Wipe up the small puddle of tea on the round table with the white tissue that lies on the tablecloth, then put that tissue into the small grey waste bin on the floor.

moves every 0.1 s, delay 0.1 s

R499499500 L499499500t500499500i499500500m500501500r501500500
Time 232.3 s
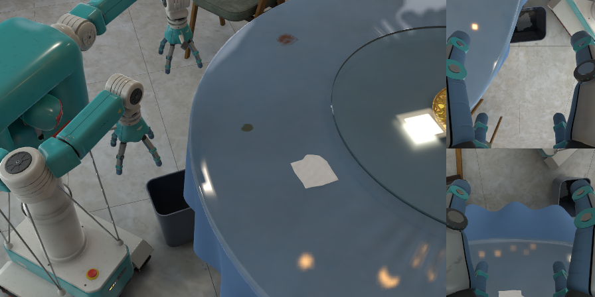C547 R445749483499600500549500587126t500427623i572500623m500572623r428500623e400706429 L471748585500600500452500412126t500573623i573500623m500427623r427500623e438712647

L504500496500501499500t500491500i491500500m500509500r509500500
L511502490500502497500t500488500i488500500m500512500r512500500
L517504486499503495500t500489500i489500500m500511500r511500500e507483491
L519505485499504494500t500492500i489500500m500511500r511500500e515505490
R500498501 L520505484499504494500t500494500i489500500m500511500r511500500e521519488
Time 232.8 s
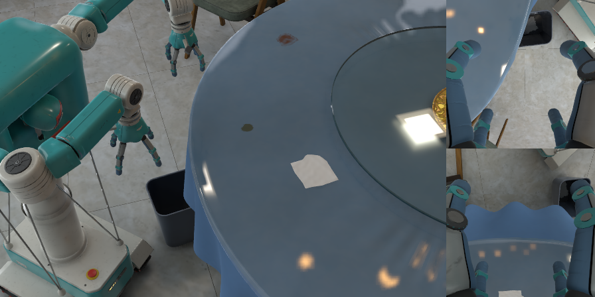C547 R445749483499600500549500587126t500427623i572500623m500572623r428500623e400706428 L476750581505600500449503414107t500560623i560500623m500440623r440500623e439706645

L523506481499504493500t500495500i489500500m500511500r511500500
L530508474499506491500t500495500i489500500m500511500r511500500
L537510468499507489500t500494500i489500500m500511500r511500500
L541511466499508488500t500492500i489500500m500511500r511500500
L541511466499508487500t500491500i488500500m500512500r512500500
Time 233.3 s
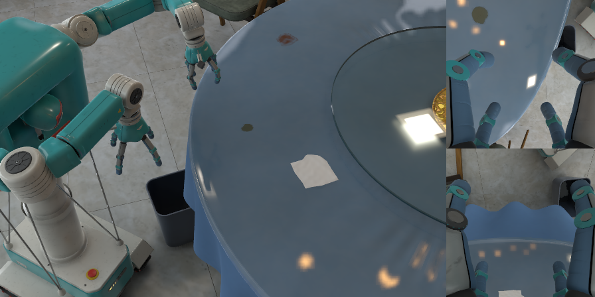C547 R445749483499600500549500587126t500427623i572500623m500572623r428500623e400706429 L493755567520598497441510420081t500551624i544500624m500456624r456500624e453720635

L540511467499507487500t500491500i495500500m500505500r505500500
L540511468499507488500t500491500i494500500m500506500r506500500
L541511467499508488500t500489500
L540511467499508488500t500494498i487500497m500512497r513500497
L540511467498508488500t500498500i498500500m500502500r502500500
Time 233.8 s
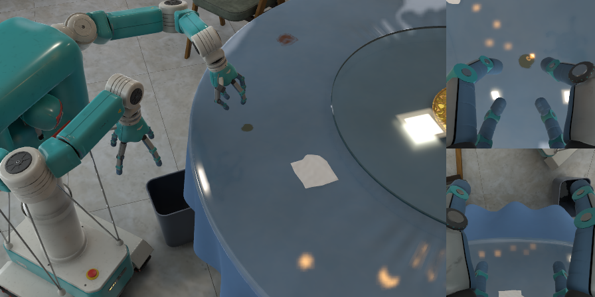C547 R445749483499600500549500587126t500427623i572500623m500572623r428500623e400706429 L516762549540591492434523429057t500536624i534500624m500466624r466500624e464730618

L540511467498507488500t500498500i501500500r499500500
L541512468498507488500
L541512468498508488500m500498500
L541512468499508488500t500499500
L541512467499507487500
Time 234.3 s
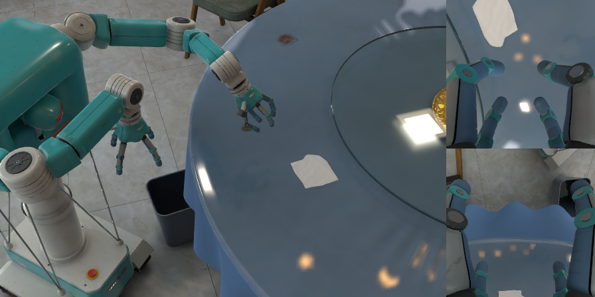C547 R445749483499600500549500587126t500427623i572500623m500572623r428500623e400706429 L538769531557581484430536438052t500533623i533500623m500468623r467500623e469736602

L541513468498507487500
L540516470498508488500
L538520473498507489500
L535523476498506489500
L528524482498506490500
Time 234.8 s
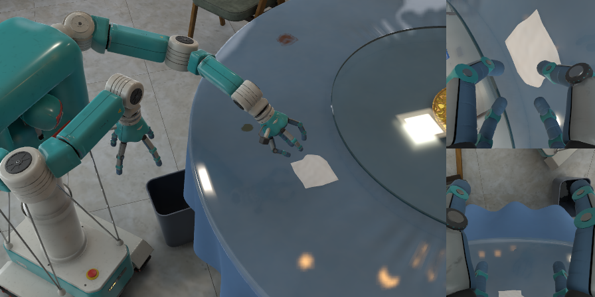C547 R445749483499600500549500587126t500427623i572500623m500572623r428500623e400706429 L561779513571565473432552448052t500533623i533500623m500467623r467500623e471741577

L519522490499505493500
L512517495499503495500
L506511498499501497500
L502504500499500498500
hold
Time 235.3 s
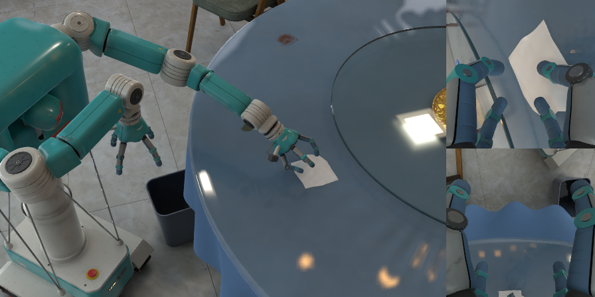C547 R445749483499600500549500587126t500427623i572500623m500572623r428500623e400706429 L567787509574559468434557451052t500533623i533500623m500467623r467500623e469743567

hold
hold
hold
hold
L499497502
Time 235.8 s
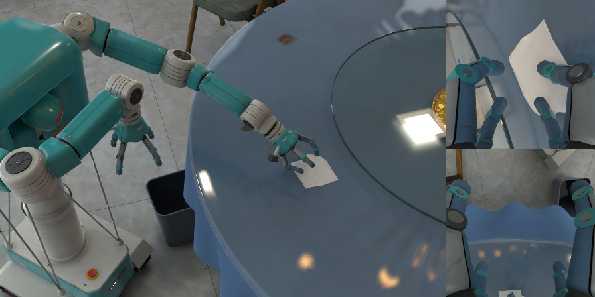C547 R445749483499600500549500587126t500427623i572500623m500572623r428500623e400706429 L567787509575559468434557451052t500533623i533500623m500467623r467500623e469743567

hold
hold
hold
hold
L499500501
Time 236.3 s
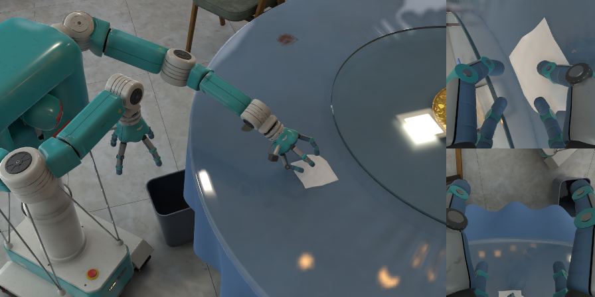C547 R445749483499600500549500587126t500427623i572500623m500572623r428500623e400706429 L567787510575559468434557451052t500533623i533500623m500467623r467500623e469743568

L500501503
L501502504
L500503503
L499503500
L499503500
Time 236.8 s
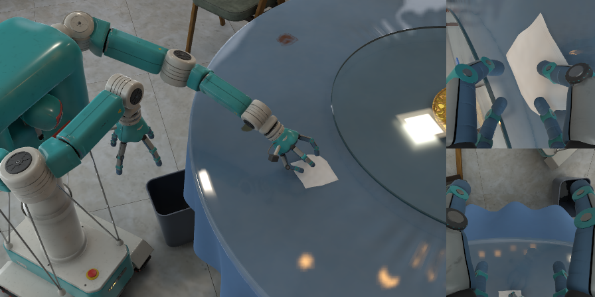C547 R445749483499600500549500587126t500427623i572500623m500572623r428500623e400706429 L568789511575559468434557451052t500533623i533500623m500467623r467500623e469744568

L499502500
L499503501
L500503501
L500503500
L499503500
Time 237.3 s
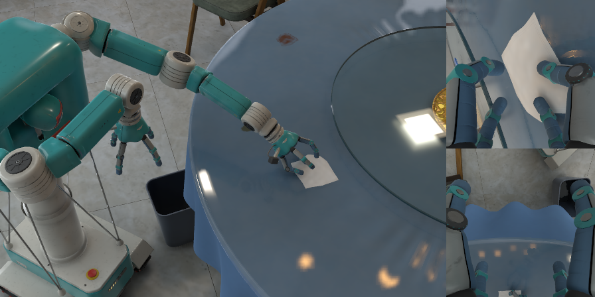C547 R445749483499600500549500587126t500427623i572500623m500572623r428500623e400706429 L568791511575558468434557451052t500532623i533500623m500467623r469500623e468745566

L499498501
L499498501
Lr497500501
hold
hold
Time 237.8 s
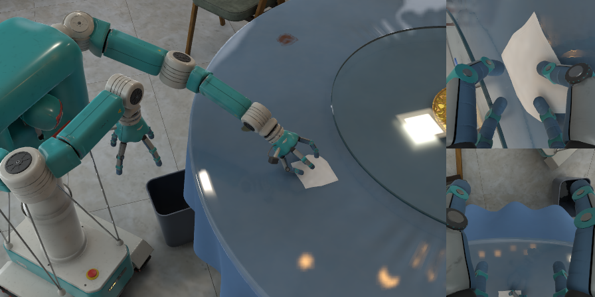C547 R445749483499600500549500587126t500427623i572500623m500572623r428500623e400706429 L568791511575559468434557451052t500533623i533500623m500467623r468500623e469745566

hold
L499500500
L499501500r497500501
hold
hold
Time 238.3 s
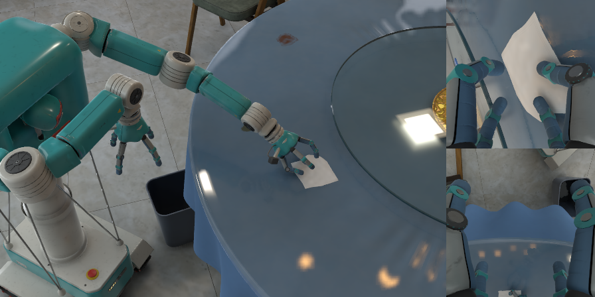C547 R445749483499600500549500587126t500427623i572500623m500572623r428500623e400706429 L568791511575558468434557451052t500532623i533500623m500467623r469500623e468745566

L495501502501500503500r496500501
L491501504502500506500
L486501507504500509500r495500501
L481501509505500512500r494500501
L476502511506501515500
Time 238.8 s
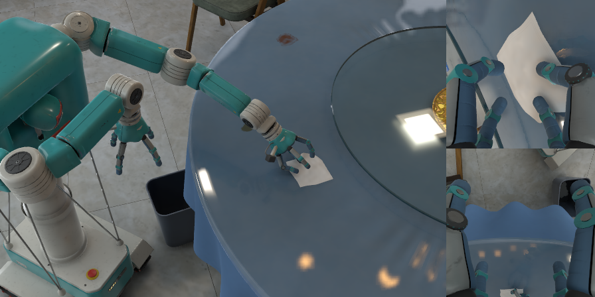C547 R445749483499600500549500587126t500427623i572500623m500572623r428500623e400706429 L562791513567568472428552454051t500532623i533500623m500467623r469500623e470744571

L473502513507501517500r494500501
L472502514508501518500t500502501r493500501
L472503514508500519500
L471503513508500519500t500503501
L471504514508501518500r493500501
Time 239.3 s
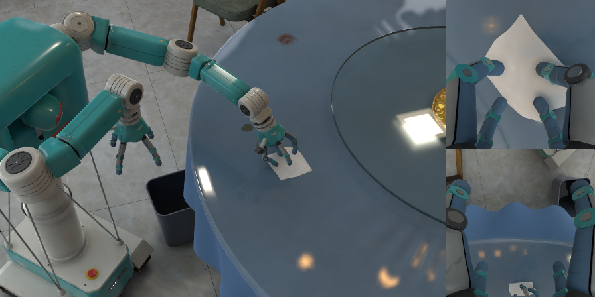C547 R445749483499600500549500587126t500427623i572500623m500572623r428500623e400706429 L549792519545587481415534459051t500531623i533500623m500467623r468500623e471741576

L472504514508501518500t500503500r493500501
L471504514508500518500t500503500
L471505513508500518500t500503500
L472505513508500518500
L475504512506501515500
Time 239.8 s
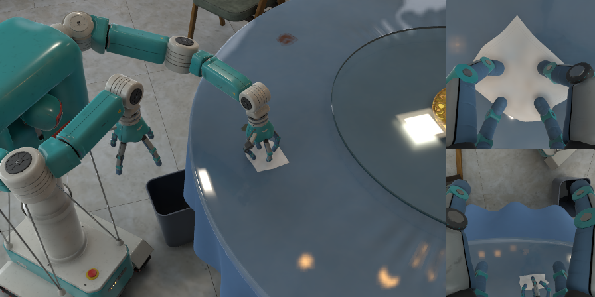C547 R445749483499600500549500587126t500427623i572500623m500572623r428500623e400706429 L534794526514599494408511462053t500534623i533500623m500467623r467500623e472738576

L480504509505501512500
L488503506503500507500t500497499i496500499m500504499r502500500
Lt500493498i490500497m500510497r509500498
Lt500489497i484500495m500515495r516500496
Lt500490498m500513496r514500496
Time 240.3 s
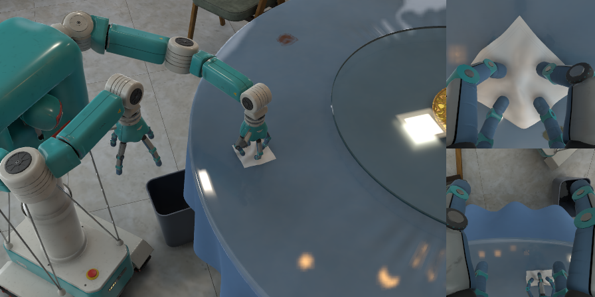C547 R445749483499600500549500587126t500427623i572500623m500572623r428500623e400706429 L527795529500600500407500463044t500530622i527500621m500473621r471500621e472737575

Lt500495499i494500499m500506499r507500499
Lt500499501i500500502m500500502r500500501
Li503500503m500498503r498500503
Lt500501502i503500502m500497502r497500502
hold
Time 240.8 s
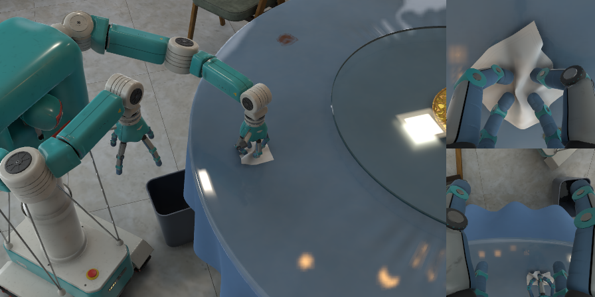C547 R445749483499600500549500587126t500427623i572500623m500572623r428500623e400706429 L527796529500600500407500463029t500523621i520500621m500480621r479500621e472738575

Li502500501m500498501r498500501
Lm500498501r498500501
hold
Lt500502501m500498501r498500501
hold
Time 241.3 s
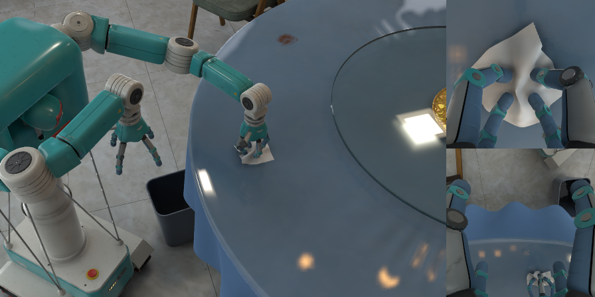C547 R445749483499600500549500587126t500427623i572500623m500572623r428500623e400706429 L527795529500600500407500463031t500523622i521500622m500479621r478500621e472738575

L499500502t500499500i498500500m500502500r501500500
L500500503t500495499i493500498m500507498r507500498
L500501504t500493497i489500495m500510496r510500496
L500501505t500493498i490500496m500510497r510500497
L499500506
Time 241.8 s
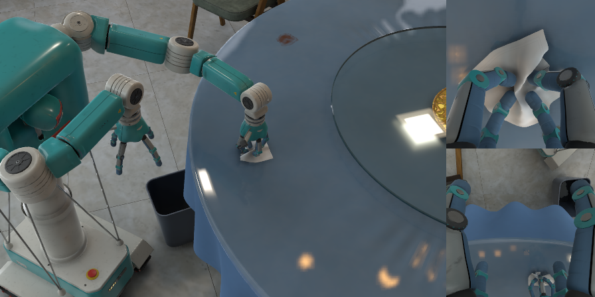C547 R445749483499600500549500587126t500427623i572500623m500572623r428500623e400706429 L527796530500600500407500463016t500517620i513500618m500487619r486500619e472738576

L499499506t500497500i496500499r504500499
L500498506t500498500i497500500m500503499r503500499
L500498506t500498500i497500500m500503499
L500499506t500498500i497500500r503500500
L500499506t500498500m500503500
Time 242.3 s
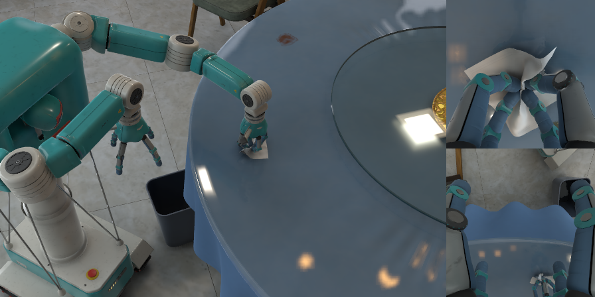C547 R445749483499600500549500587126t500427623i572500623m500572623r428500623e400706429 L528796533500600500407500463008t500513619i508500618m500491618r490500618e472738579

L500498506t500498500i497500499m500504499r504500499
L500498506t500498500i497500499
L500499506t500498500m500505498r505500498
L499499506i496500499
L499499510t500497499m500506498e499505507
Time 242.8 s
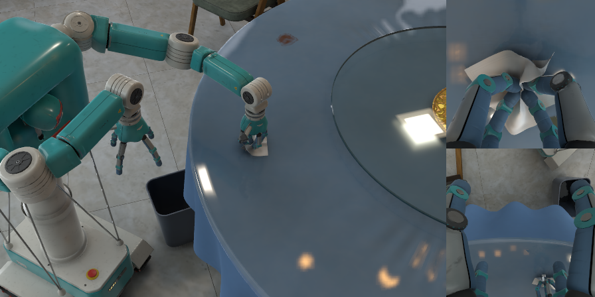C547 R445749483499600500549500587126t500427623i572500623m500572623r428500623e400706429 L528796536500600500407500463006t500511620i507500619m500491619r491500619e472738582

L501499519r506500498
L502499527i495500498
L501500531t500496499m500507497
L501500531
L501500530r507500497
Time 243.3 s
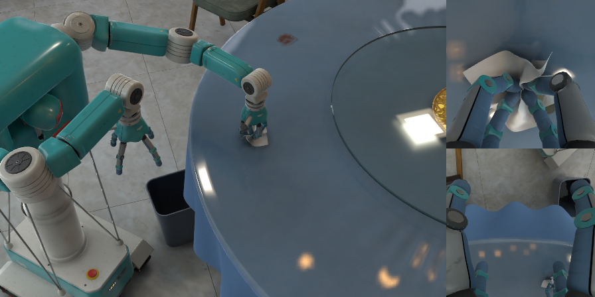C547 R445749483499600500549500587126t500427623i572500623m500572623r428500623e400706429 L528796548500600500407500463006t500511620i507500619m500491620r491500620e471739590

L499500528t500496498i494500497
L494500524t500495498m500508496
L488500518
L483500510r508500496
L480501502
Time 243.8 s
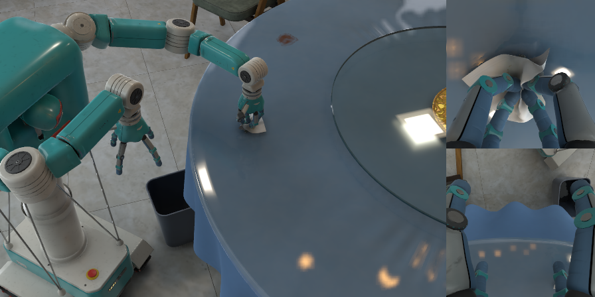C547 R445749483499600500549500587126t500427623i572500623m500572623r428500623e400706429 L525795560500600500407500463006t500511621i507500620m500492621r491500620e468739605

L481501493i493500497
L486500486
L494500482
L501501481
L509501484
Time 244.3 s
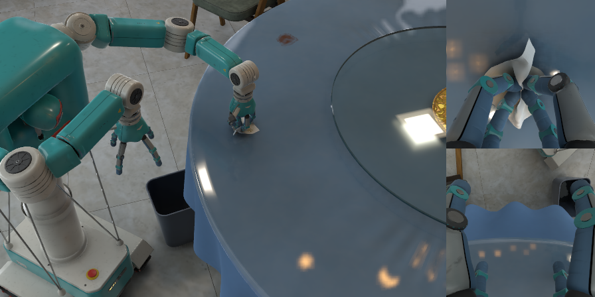C547 R445749483499600500549500587126t500427623i572500623m500572623r428500623e400706429 L520795555500600500407500463006t500511621i507500620m500492621r491500621e467740606

L514500490
L517501497
L516501505m500509496
L511501512
L505501516t500494497
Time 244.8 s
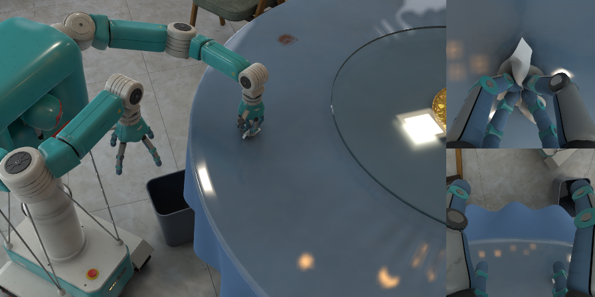C547 R445749483499600500549500587126t500427623i572500623m500572623r428500623e400706429 L527795554500600500407500463006t500511621i507500620m500492621r491500621e470739598

L498501517
L491501515
L485501509
L482501502m500509495
L484501494
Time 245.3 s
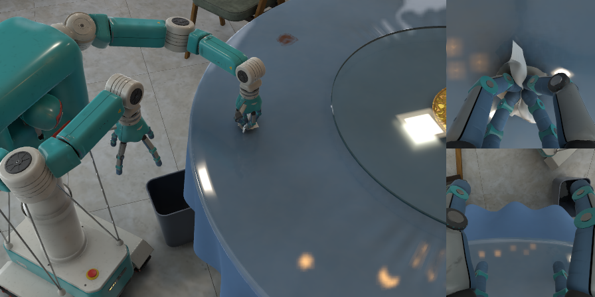C547 R445749483499600500549500587126t500427623i572500623m500572623r428500623e400706429 L523795559500600500407500463005t500511621i507500620m500492621r491500621e468739606

L488501489
L494500485
L500500484
L507500486
L512500491
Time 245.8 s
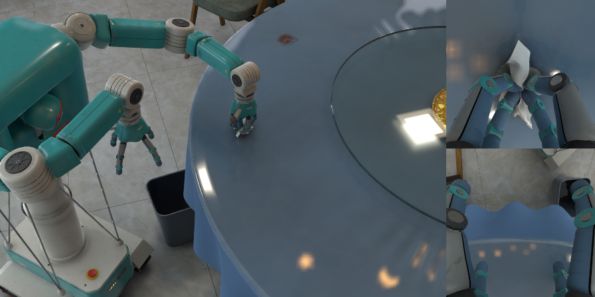C547 R445749483499600500549500587126t500427623i572500623m500572623r428500623e400706429 L522795553500600500407500463006t500511621i507500620m500492621r491500621e469739602

L515500498
L513500505
L509500510
L504500514
L498500515
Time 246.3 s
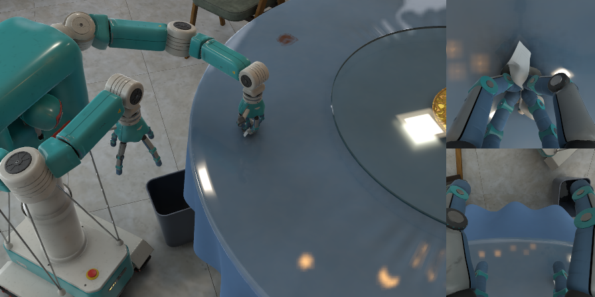C547 R445749483499600500549500587126t500427623i572500623m500572623r428500623e400706429 L527795556500600500407500463006t500511621i507500620m500492621r491500621e470738599

L492500512e496504514
L488500507e495505514
L486500501
L486500496
L489500491i493500496
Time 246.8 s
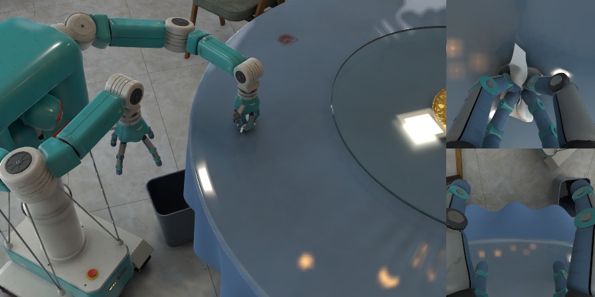C547 R445749483499600500549500587126t500427623i572500623m500572623r428500623e400706429 L523795559500600500407500463005t500511621i507500620m500492621r491500621e468739605

L495500488
L501500487
L507500489
L510500493
L511500498
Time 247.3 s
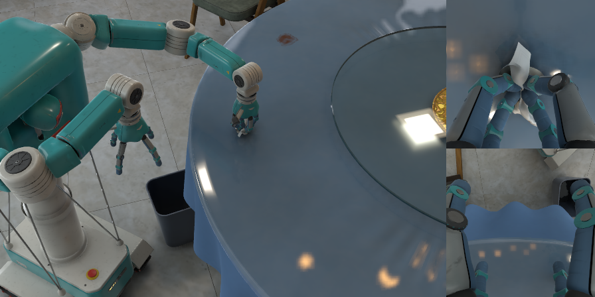C547 R445749483499600500549500587126t500427623i572500623m500572623r428500623e400706429 L523795553500600500407500463005t500511621i507500620m500492621r491500621e469740602

L511500503
L508500508
L503498509
L498493506
L492485502
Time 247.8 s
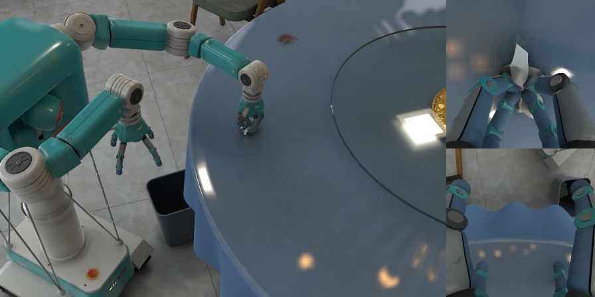C547 R445749483499600500549500587126t500427623i572500623m500572623r428500623e400706429 L526795556500600500407500463006t500511621i507500620m500492621r491500621e469739600

L488473502
L483465506
L477460511
L472461516
L469464518
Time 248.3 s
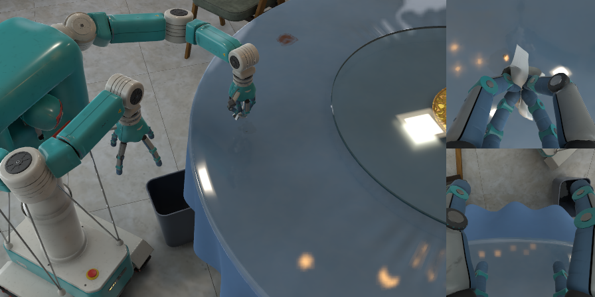C547 R445749483499600500549500587126t500427623i572500623m500572623r428500623e400706429 L518780559500600500407500463006t500511621i507500620m500492621r491500621e468733609

L472472516
L483485510
hold
hold
hold
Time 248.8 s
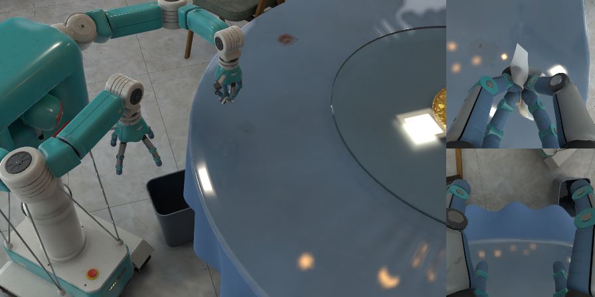C547 R445749483499600500549500587126t500427623i572500623m500572623r428500623e400706429 L509770564500600499407500462006t500511621i507500620m500492621r491500621e464727620

hold
L500498500501500500500
hold
hold
hold
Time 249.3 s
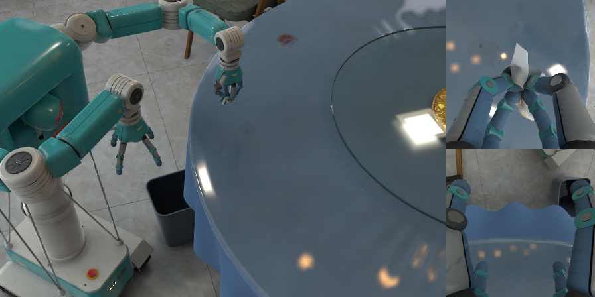C547 R445749483499600500549500587126t500427623i572500623m500572623r428500623e400706429 L509770564500600500407500462006t500511621i507500620m500492621r491500621e464727619

hold
L504504497
L510510493
L516516489
L520519486
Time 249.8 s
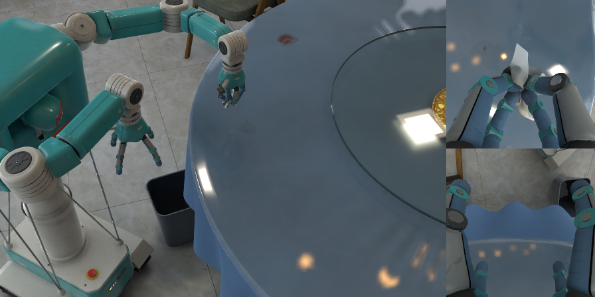C547 R445749483499600500549500587126t500427623i572500623m500572623r428500623e400706429 L512774562500600500407500462006t500511621i507500620m500492621r491500621e465729617

L523523484
L525525483499500500500
L523526484
L520526486
L513523491
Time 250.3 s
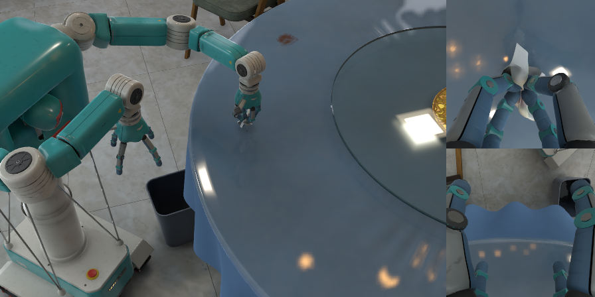C547 R445749483499600500549500587126t500427623i572500623m500572623r428500623e400706429 L525789553499600500407499463006t500511621i507500620m500492621r491500621e470736599

L507520495
L503513498
L501507500r509500495
L500502504
L499501508
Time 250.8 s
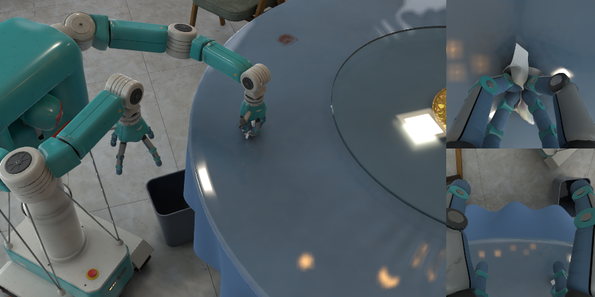C547 R445749483499600500549500587126t500427623i572500623m500572623r428500623e400706429 L528795552500600500407500463006t500511621i507500620m500492621r491500621e470738596

L496501510
L493501509e495506512
L490501506
L489501502
L490501497
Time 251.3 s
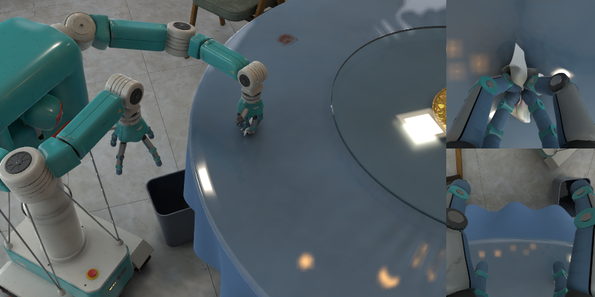C547 R445749483499600500549500587126t500427623i572500623m500572623r428500623e400706429 L525795555500600500407500463005t500511621i507500620m500492621r491500621e469740600

L493501493500500500500
L496501491
L500501490
L505501493
L508501496
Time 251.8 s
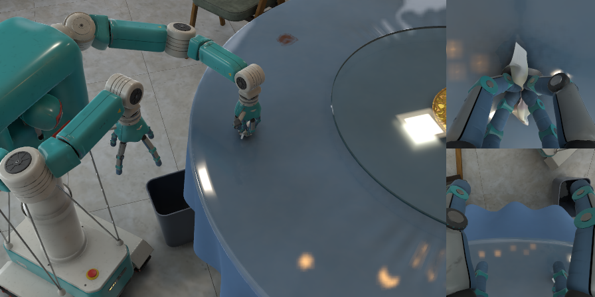C547 R445749483499600500549500587126t500427623i572500623m500572623r428500623e400706429 L524795551500600500407500463005t500511621i507500620m500492621r491500621e469740599

L508501501
L508501504
L505501508
L501501510
L497501511
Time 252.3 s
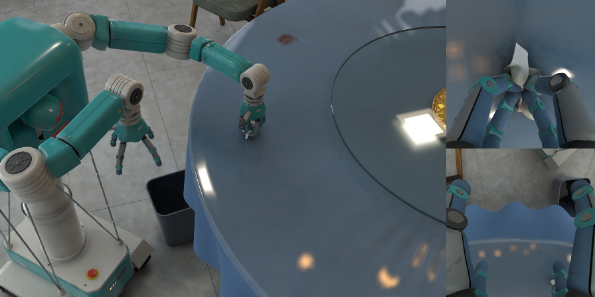C547 R445749483499600500549500587126t500427623i572500623m500572623r428500623e400706429 L528795553500600500407500463005t500511621i507500620m500492621r491500621e470739596

L494500510
L494497507
L496492504
L496483502
L493475503
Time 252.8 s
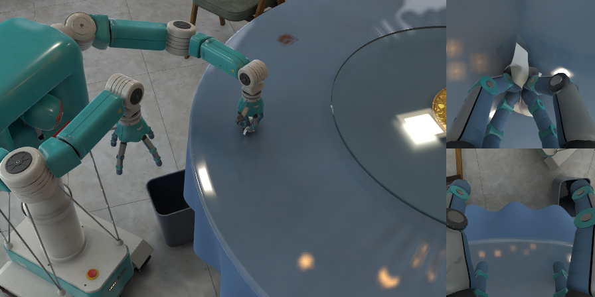C547 R445749483499600500549500587126t500427623i572500623m500572623r428500623e400706429 L526793555500600500407500463006t500511621i507500620m500492621r491500621e469738601

L486468508
L480466511
L474466514
L471468516
L474473514
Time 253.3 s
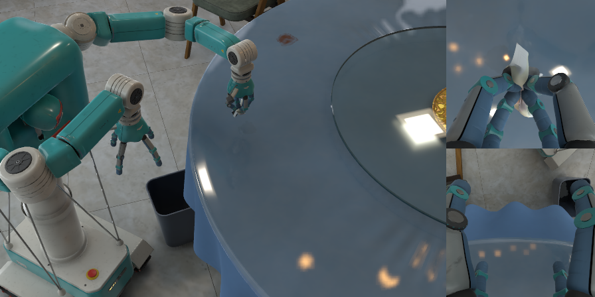C547 R445749483499600500549500587126t500427623i572500623m500572623r428500623e400706429 L517777560500600500407500463006t500511621i507500620m500492621r491500621e467732610

L479479511
L488487506
L495495503
hold
hold
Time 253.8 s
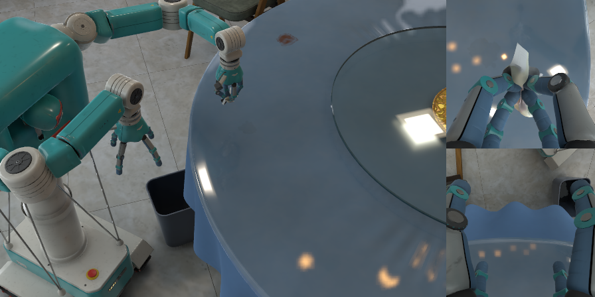C547 R445749483499600500549500587126t500427623i572500623m500572623r428500623e400706429 L509770564500600499407500462006t500511621i507500620m500492621r491500621e464728619

hold
hold
L500499500
L500499499
hold
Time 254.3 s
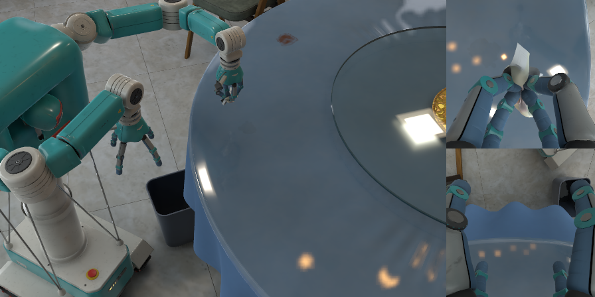C547 R445749483499600500549500587126t500427623i572500623m500572623r428500623e400706429 L510771564500600499407500462006t500511621i507500620m500492621r491500621e464728619

hold
hold
hold
hold
hold
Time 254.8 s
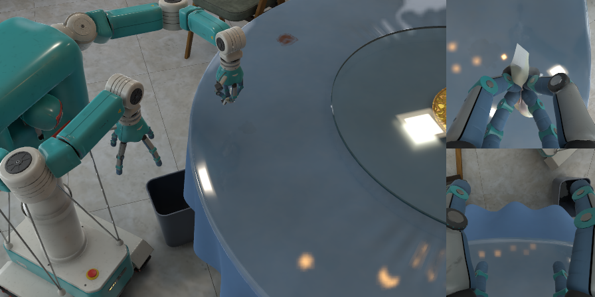C547 R445749483499600500549500587126t500427623i572500623m500572623r428500623e400706429 L510771563500600499407500462006t500511621i507500620m500492621r491500621e464728619

hold
hold
hold
hold
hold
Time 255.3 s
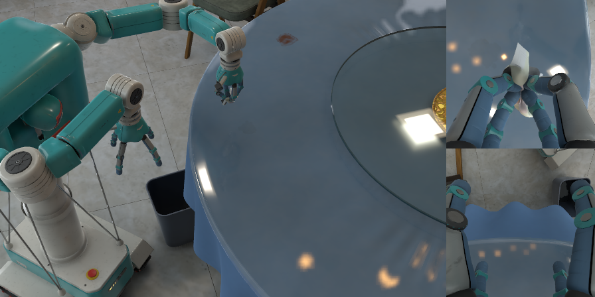C547 R445749483499600500549500587126t500427623i572500623m500572623r428500623e400706429 L510771563500600499407500462006t500511621i507500620m500492621r491500621e464728619

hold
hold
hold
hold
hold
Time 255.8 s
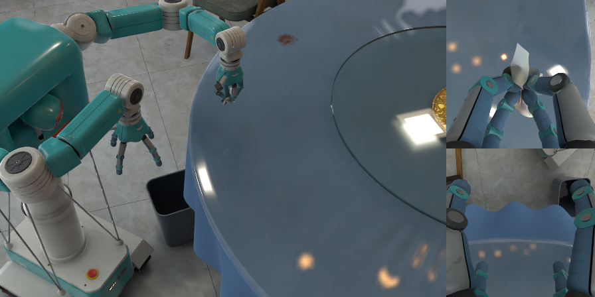C547 R445749483499600500549500587126t500427623i572500623m500572623r428500623e400706429 L510771563500600499407500462006t500511621i507500620m500492621r491500621e464728619

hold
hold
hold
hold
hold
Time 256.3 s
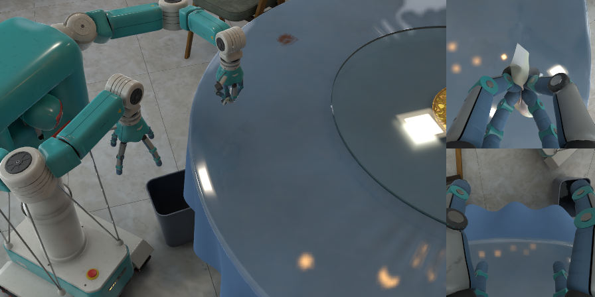C547 R445749483499600500549500587126t500427623i572500623m500572623r428500623e400706429 L510771563500600499407500462006t500511621i507500620m500492621r491500621e464728619

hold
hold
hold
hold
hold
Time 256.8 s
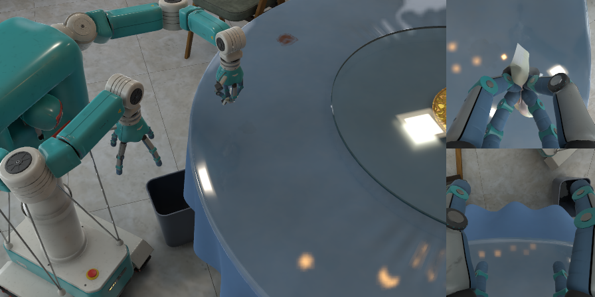C547 R445749483499600500549500587126t500427623i572500623m500572623r428500623e400706429 L510771563500600499407500462006t500511621i507500620m500492621r491500621e464728619

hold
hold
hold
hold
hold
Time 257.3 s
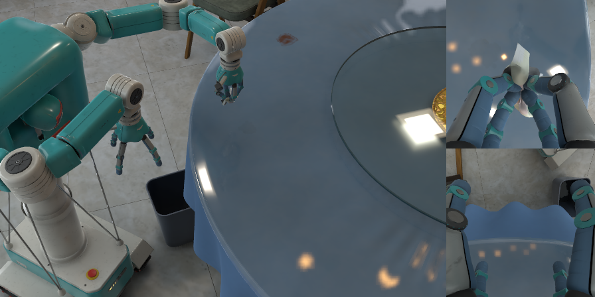C547 R445749483499600500549500587126t500427623i572500623m500572623r428500623e400706429 L510771563500600499407500462006t500511621i507500620m500492621r491500621e464728619

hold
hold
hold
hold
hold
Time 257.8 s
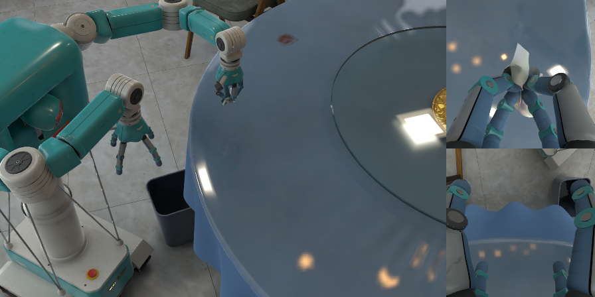C547 R445749483499600500549500587126t500427623i572500623m500572623r428500623e400706429 L510771563500600499407500462006t500511621i507500620m500492621r491500621e464728619

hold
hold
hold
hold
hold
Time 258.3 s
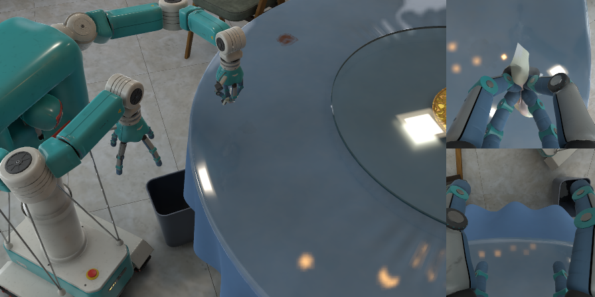C547 R445749483499600500549500587126t500427623i572500623m500572623r428500623e400706429 L510771563500600499407500462006t500511621i507500620m500492621r491500621e464728619

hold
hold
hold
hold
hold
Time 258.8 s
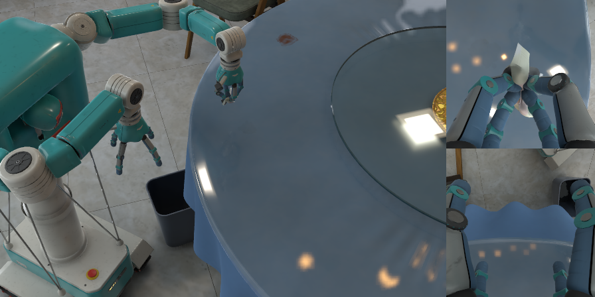C547 R445749483499600500549500587126t500427623i572500623m500572623r428500623e400706429 L510771563500600499407500462006t500511621i507500620m500492621r491500621e464728619

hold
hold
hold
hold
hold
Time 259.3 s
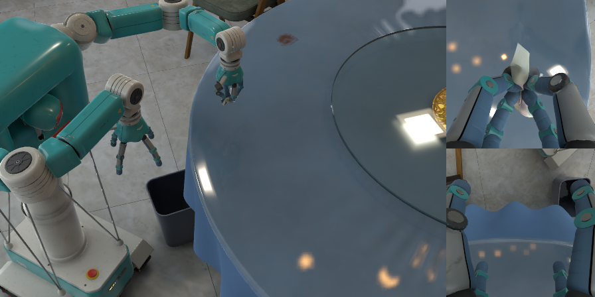C547 R445749483499600500549500587126t500427623i572500623m500572623r428500623e400706429 L510771563500600499407500462006t500511621i507500620m500492621r491500621e464728619

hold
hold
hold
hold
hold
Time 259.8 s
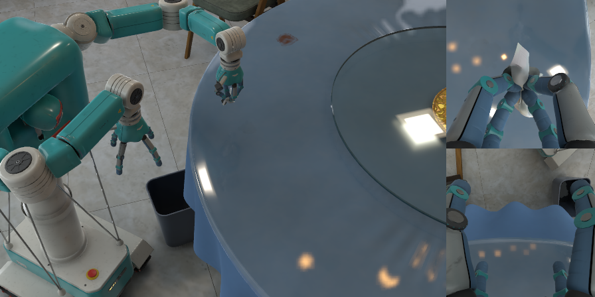C547 R445749483499600500549500587126t500427623i572500623m500572623r428500623e400706429 L510771563500600499407500462006t500511621i507500620m500492621r491500621e464728619

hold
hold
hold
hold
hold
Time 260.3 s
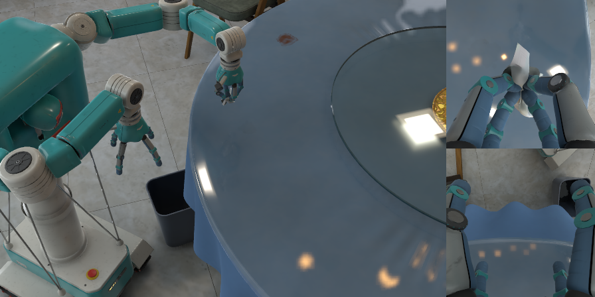C547 R445749483499600500549500587126t500427623i572500623m500572623r428500623e400706429 L510771563500600499407500462006t500511621i507500620m500492621r491500621e464728619

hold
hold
L498498501
L489498503
L477499506
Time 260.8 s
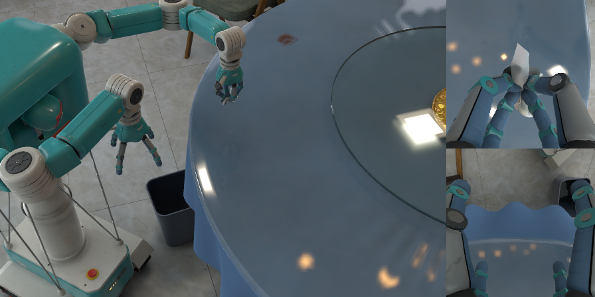C547 R445749483499600500549500587126t500427623i572500623m500572623r428500623e400706429 L509770564500600499407500462006t500511621i507500620m500492621r491500621e464728619

L466500509501500499500
L458501510
L453503511500499500500
L451506513
L450510514500499500500
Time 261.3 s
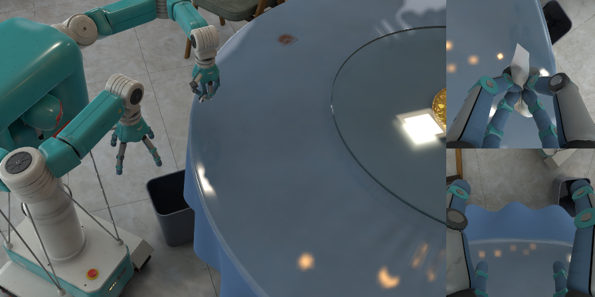C547 R445749483499600500549500587126t500427623i572500623m500572623r428500623e400706429 L489772568501600500408501462006t500511621i507500620m500492621r491500621e456724631

L451515514501499500500
L455522514
L461529514500498500500
L468536512
L475542511500499500500
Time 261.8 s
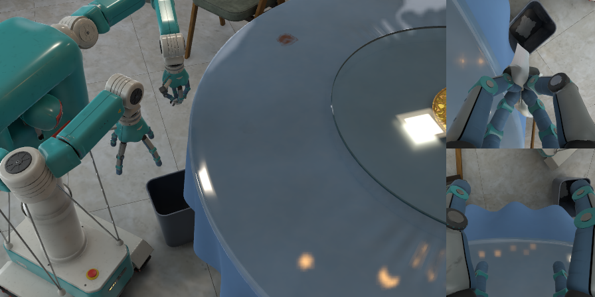C547 R445749483499600500549500587126t500427623i572500623m500572623r428500623e400706429 L465784576502600501409502460006t500511621i507500620m500492621r491500621e445715642

L482546509500499500500
L488549508500498500500
L492550506
L494550504500499499500
L495550503
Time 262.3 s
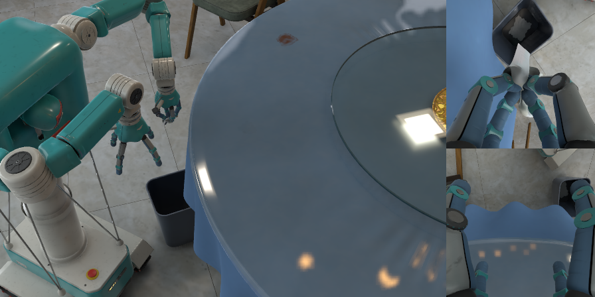C547 R445749483499600500549500587126t500427623i572500623m500572623r428500623e400706429 L457810580501600501409502458006t500511621i507500620m500492621r491500621e442728645

L496551503500499499500
L497551503
L497551502500499500500
L496550502
L495551502500499499500
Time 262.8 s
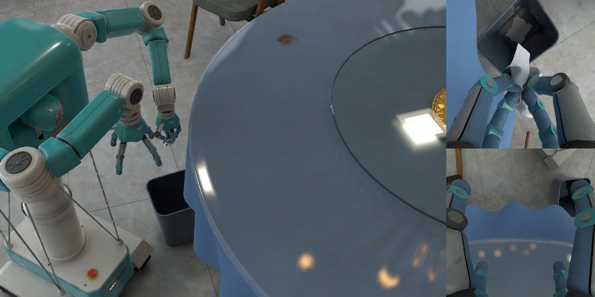C547 R445749483499600500549500587126t500427623i572500623m500572623r428500623e400706429 L455841582502600501410502457006t500511621i507500620m500492621r491500621e437752641

L495551501e486536488
L494551501e486535486
L494550501500499500500e488532484
L493550501
L493545500500499499500
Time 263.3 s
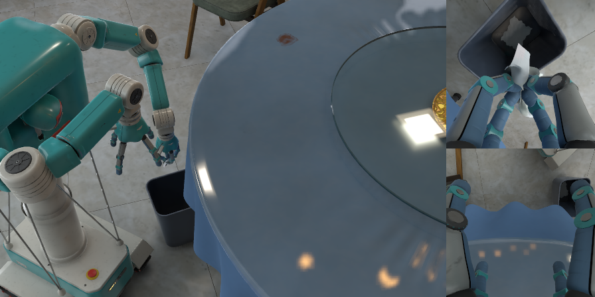C547 R445749483499600500549500587126t500427623i572500623m500572623r428500623e400706429 L452869582502600502410502456006t500511621i507500620m500492621r491500621e431770633

L494539500
L495530500
L496521500
L497511500
hold
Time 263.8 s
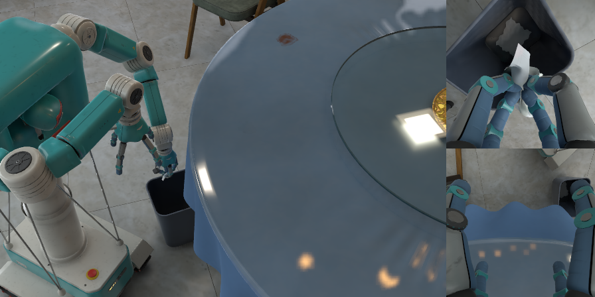C547 R445749483499600500549500587126t500427623i572500623m500572623r428500623e400706429 L449884582503600502411503455006t500511621i507500620m500492621r491500621e427778627

hold
hold
R499501500e501507500 L500501501
R500508500e503523500 L499508501e506506499
R500517500e505537501 L499517501e510512498
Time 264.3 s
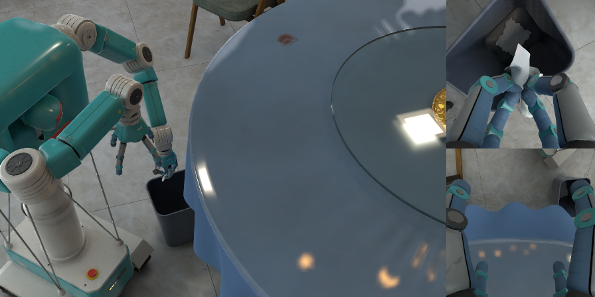C547 R445750483499600500549500587126t500427623i572500623m500572623r428500623e400707429 L449885583503600502411503455006t500511621i507500620m500492621r491500621e427779626

R500524500e505542501 L499522500e510518497
R499525500500500500500e505541501 L499525500e508521496
R499521501e505537501 L500522500e507520497
R500516501e505532502 L501517500e507517500
R499509501e504525502 L501509500e508512503
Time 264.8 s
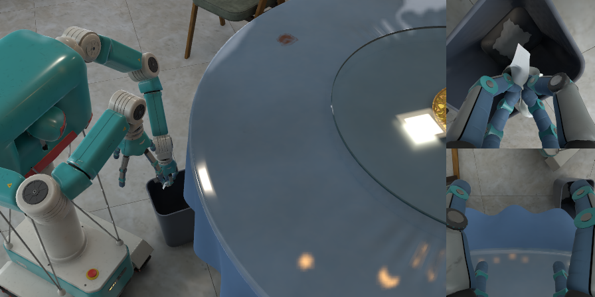C547 R445763483499600500549500587126t500427623i572500623m500572623r428500623e403728429 L449898583503600502411503455006t500511621i507500620m500492621r491500621e432787625

Re502514501 L501502499
hold
hold
hold
hold
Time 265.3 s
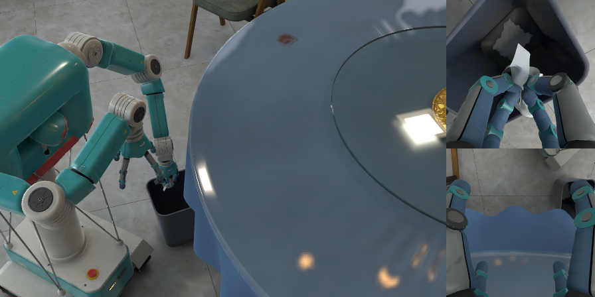C547 R445764483499600500549500587126t500427623i572500623m500572623r428500623e404734430 L449899582503600501411503455006t500511621i507500620m500492621r491500621e434790626

hold
L502507502
L504516503
L504524503
L504530502
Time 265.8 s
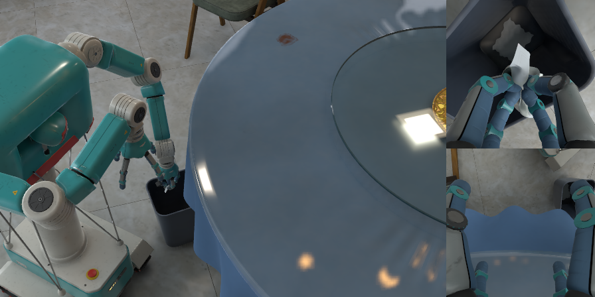C547 R445764483499600500549500587126t500427623i572500623m500572623r428500623e404734430 L450904583503600502410503456006t500511621i507500620m500492621r491500621e433792624

L503535502
L502537502
L502534501500499500500
L501528501
L501522501
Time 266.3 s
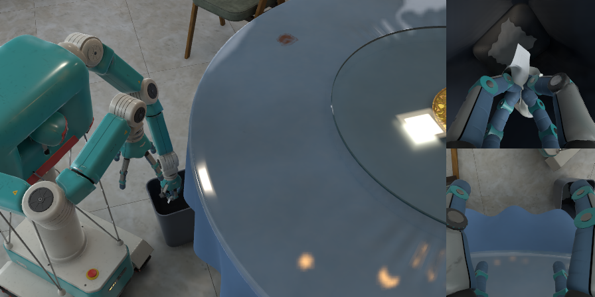C547 R445764483499600500549500587126t500427623i572500623m500572623r428500623e404734430 L452924584503600501411503455006t500511621i507500620m500492621r491500621e430804604

L500515501
L501507501
hold
hold
hold
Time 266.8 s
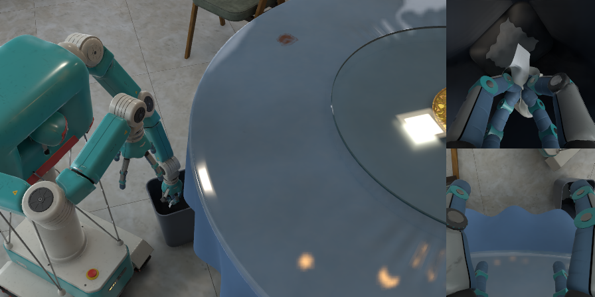C547 R445764483499600500549500587126t500427623i572500623m500572623r428500623e404734430 L452929585503600502411503455006t500511621i507500620m500492621r491500621e428807596

Lt500496498i496500498m500506497r506500497
Lt500505500i506500501m500496500r496500500
Lt500514502i518500503m500484502r485500502
Lt500517502i521500503m500480502r481500502
Li517500502r484500502
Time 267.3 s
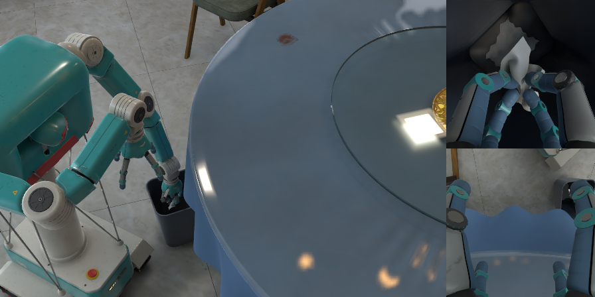C547 R445764483499600500549500587126t500427623i572500623m500572623r428500623e404734430 L452929585503600502411503455029t500523623i519500622m500480622r480500622e428807596

hold
hold
hold
hold
hold
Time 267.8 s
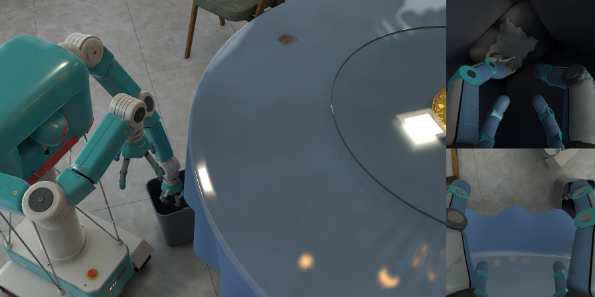C547 R445764483499600500549500587126t500427623i572500623m500572623r428500623e404734430 L452929585503600502411503455044t500529623i529500623m500471623r471500623e428807596

hold
hold
hold
hold
hold
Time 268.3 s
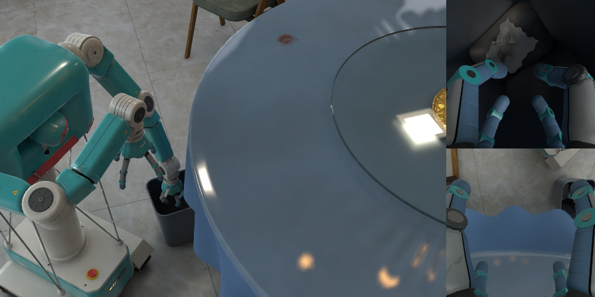C547 R445764483499600500549500587126t500427623i572500623m500572623r428500623e404734430 L452929585503600502411503455044t500529623i529500623m500471623r471500623e428807596

hold
hold
L499488500
L499476500
L499465501
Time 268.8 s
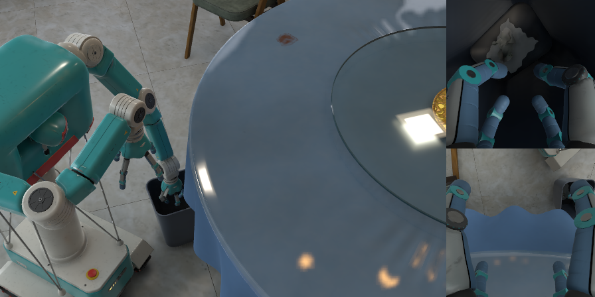C547 R445764483499600500549500587126t500427623i572500623m500572623r428500623e404734430 L452926584503600502411503455044t500529623i529500623m500471623r471500623e429806599

L497458499
L497451498
L495450497
L495451496
L494455496500501500500
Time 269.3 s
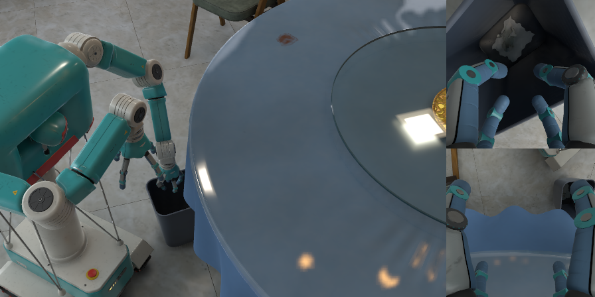C547 R445764483499600500549500587126t500427623i572500623m500572623r428500623e404734430 L451902584503600502411504455044t500529623i529500623m500471623r471500623e435792622

L495463497
L496472497
L497484498
hold
hold
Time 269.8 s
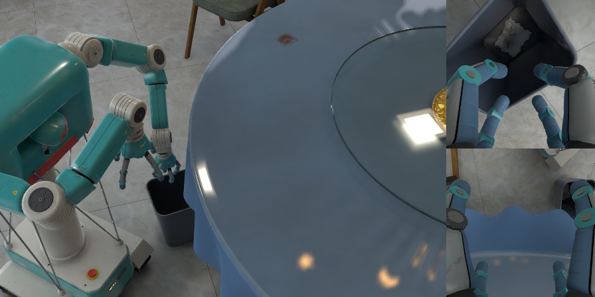C547 R445764483499600500549500587126t500427623i572500623m500572623r428500623e404734430 L449888582503600502411504455044t500529623i529500623m500471623r471500623e438783630

hold
L500499500
hold
hold
hold
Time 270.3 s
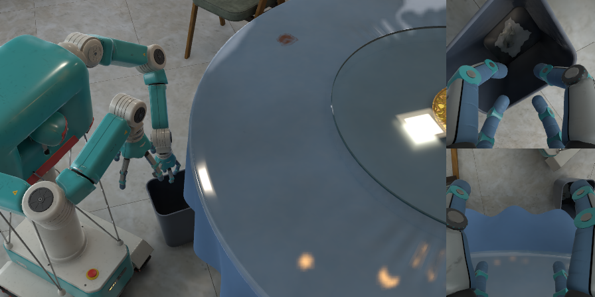C547 R445764483499600500549500587126t500427623i572500623m500572623r428500623e404734430 L449888582503600502411504455044t500529623i529500623m500471623r471500623e438783630

hold
hold
hold
hold
hold
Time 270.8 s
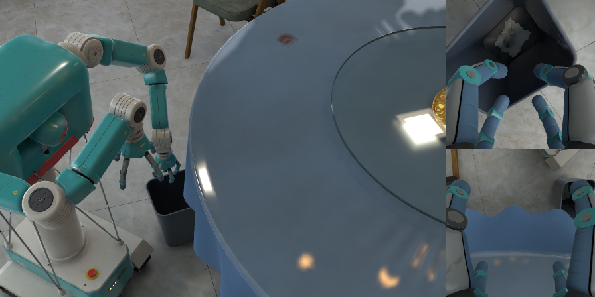C547 R445764483499600500549500587126t500427623i572500623m500572623r428500623e404734430 L449888582503600502411504455044t500529623i529500623m500471623r471500623e438783630

hold
hold
hold
hold
hold
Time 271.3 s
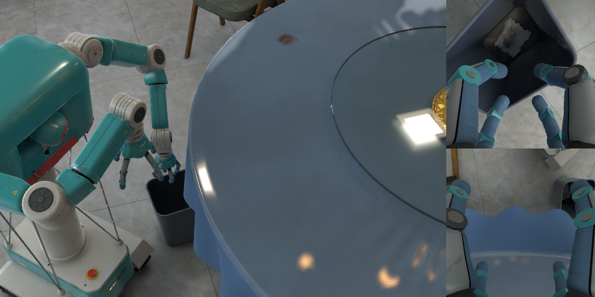C547 R445764483499600500549500587126t500427623i572500623m500572623r428500623e404734430 L449888582503600502411504455044t500529623i529500623m500471623r471500623e438783630

done
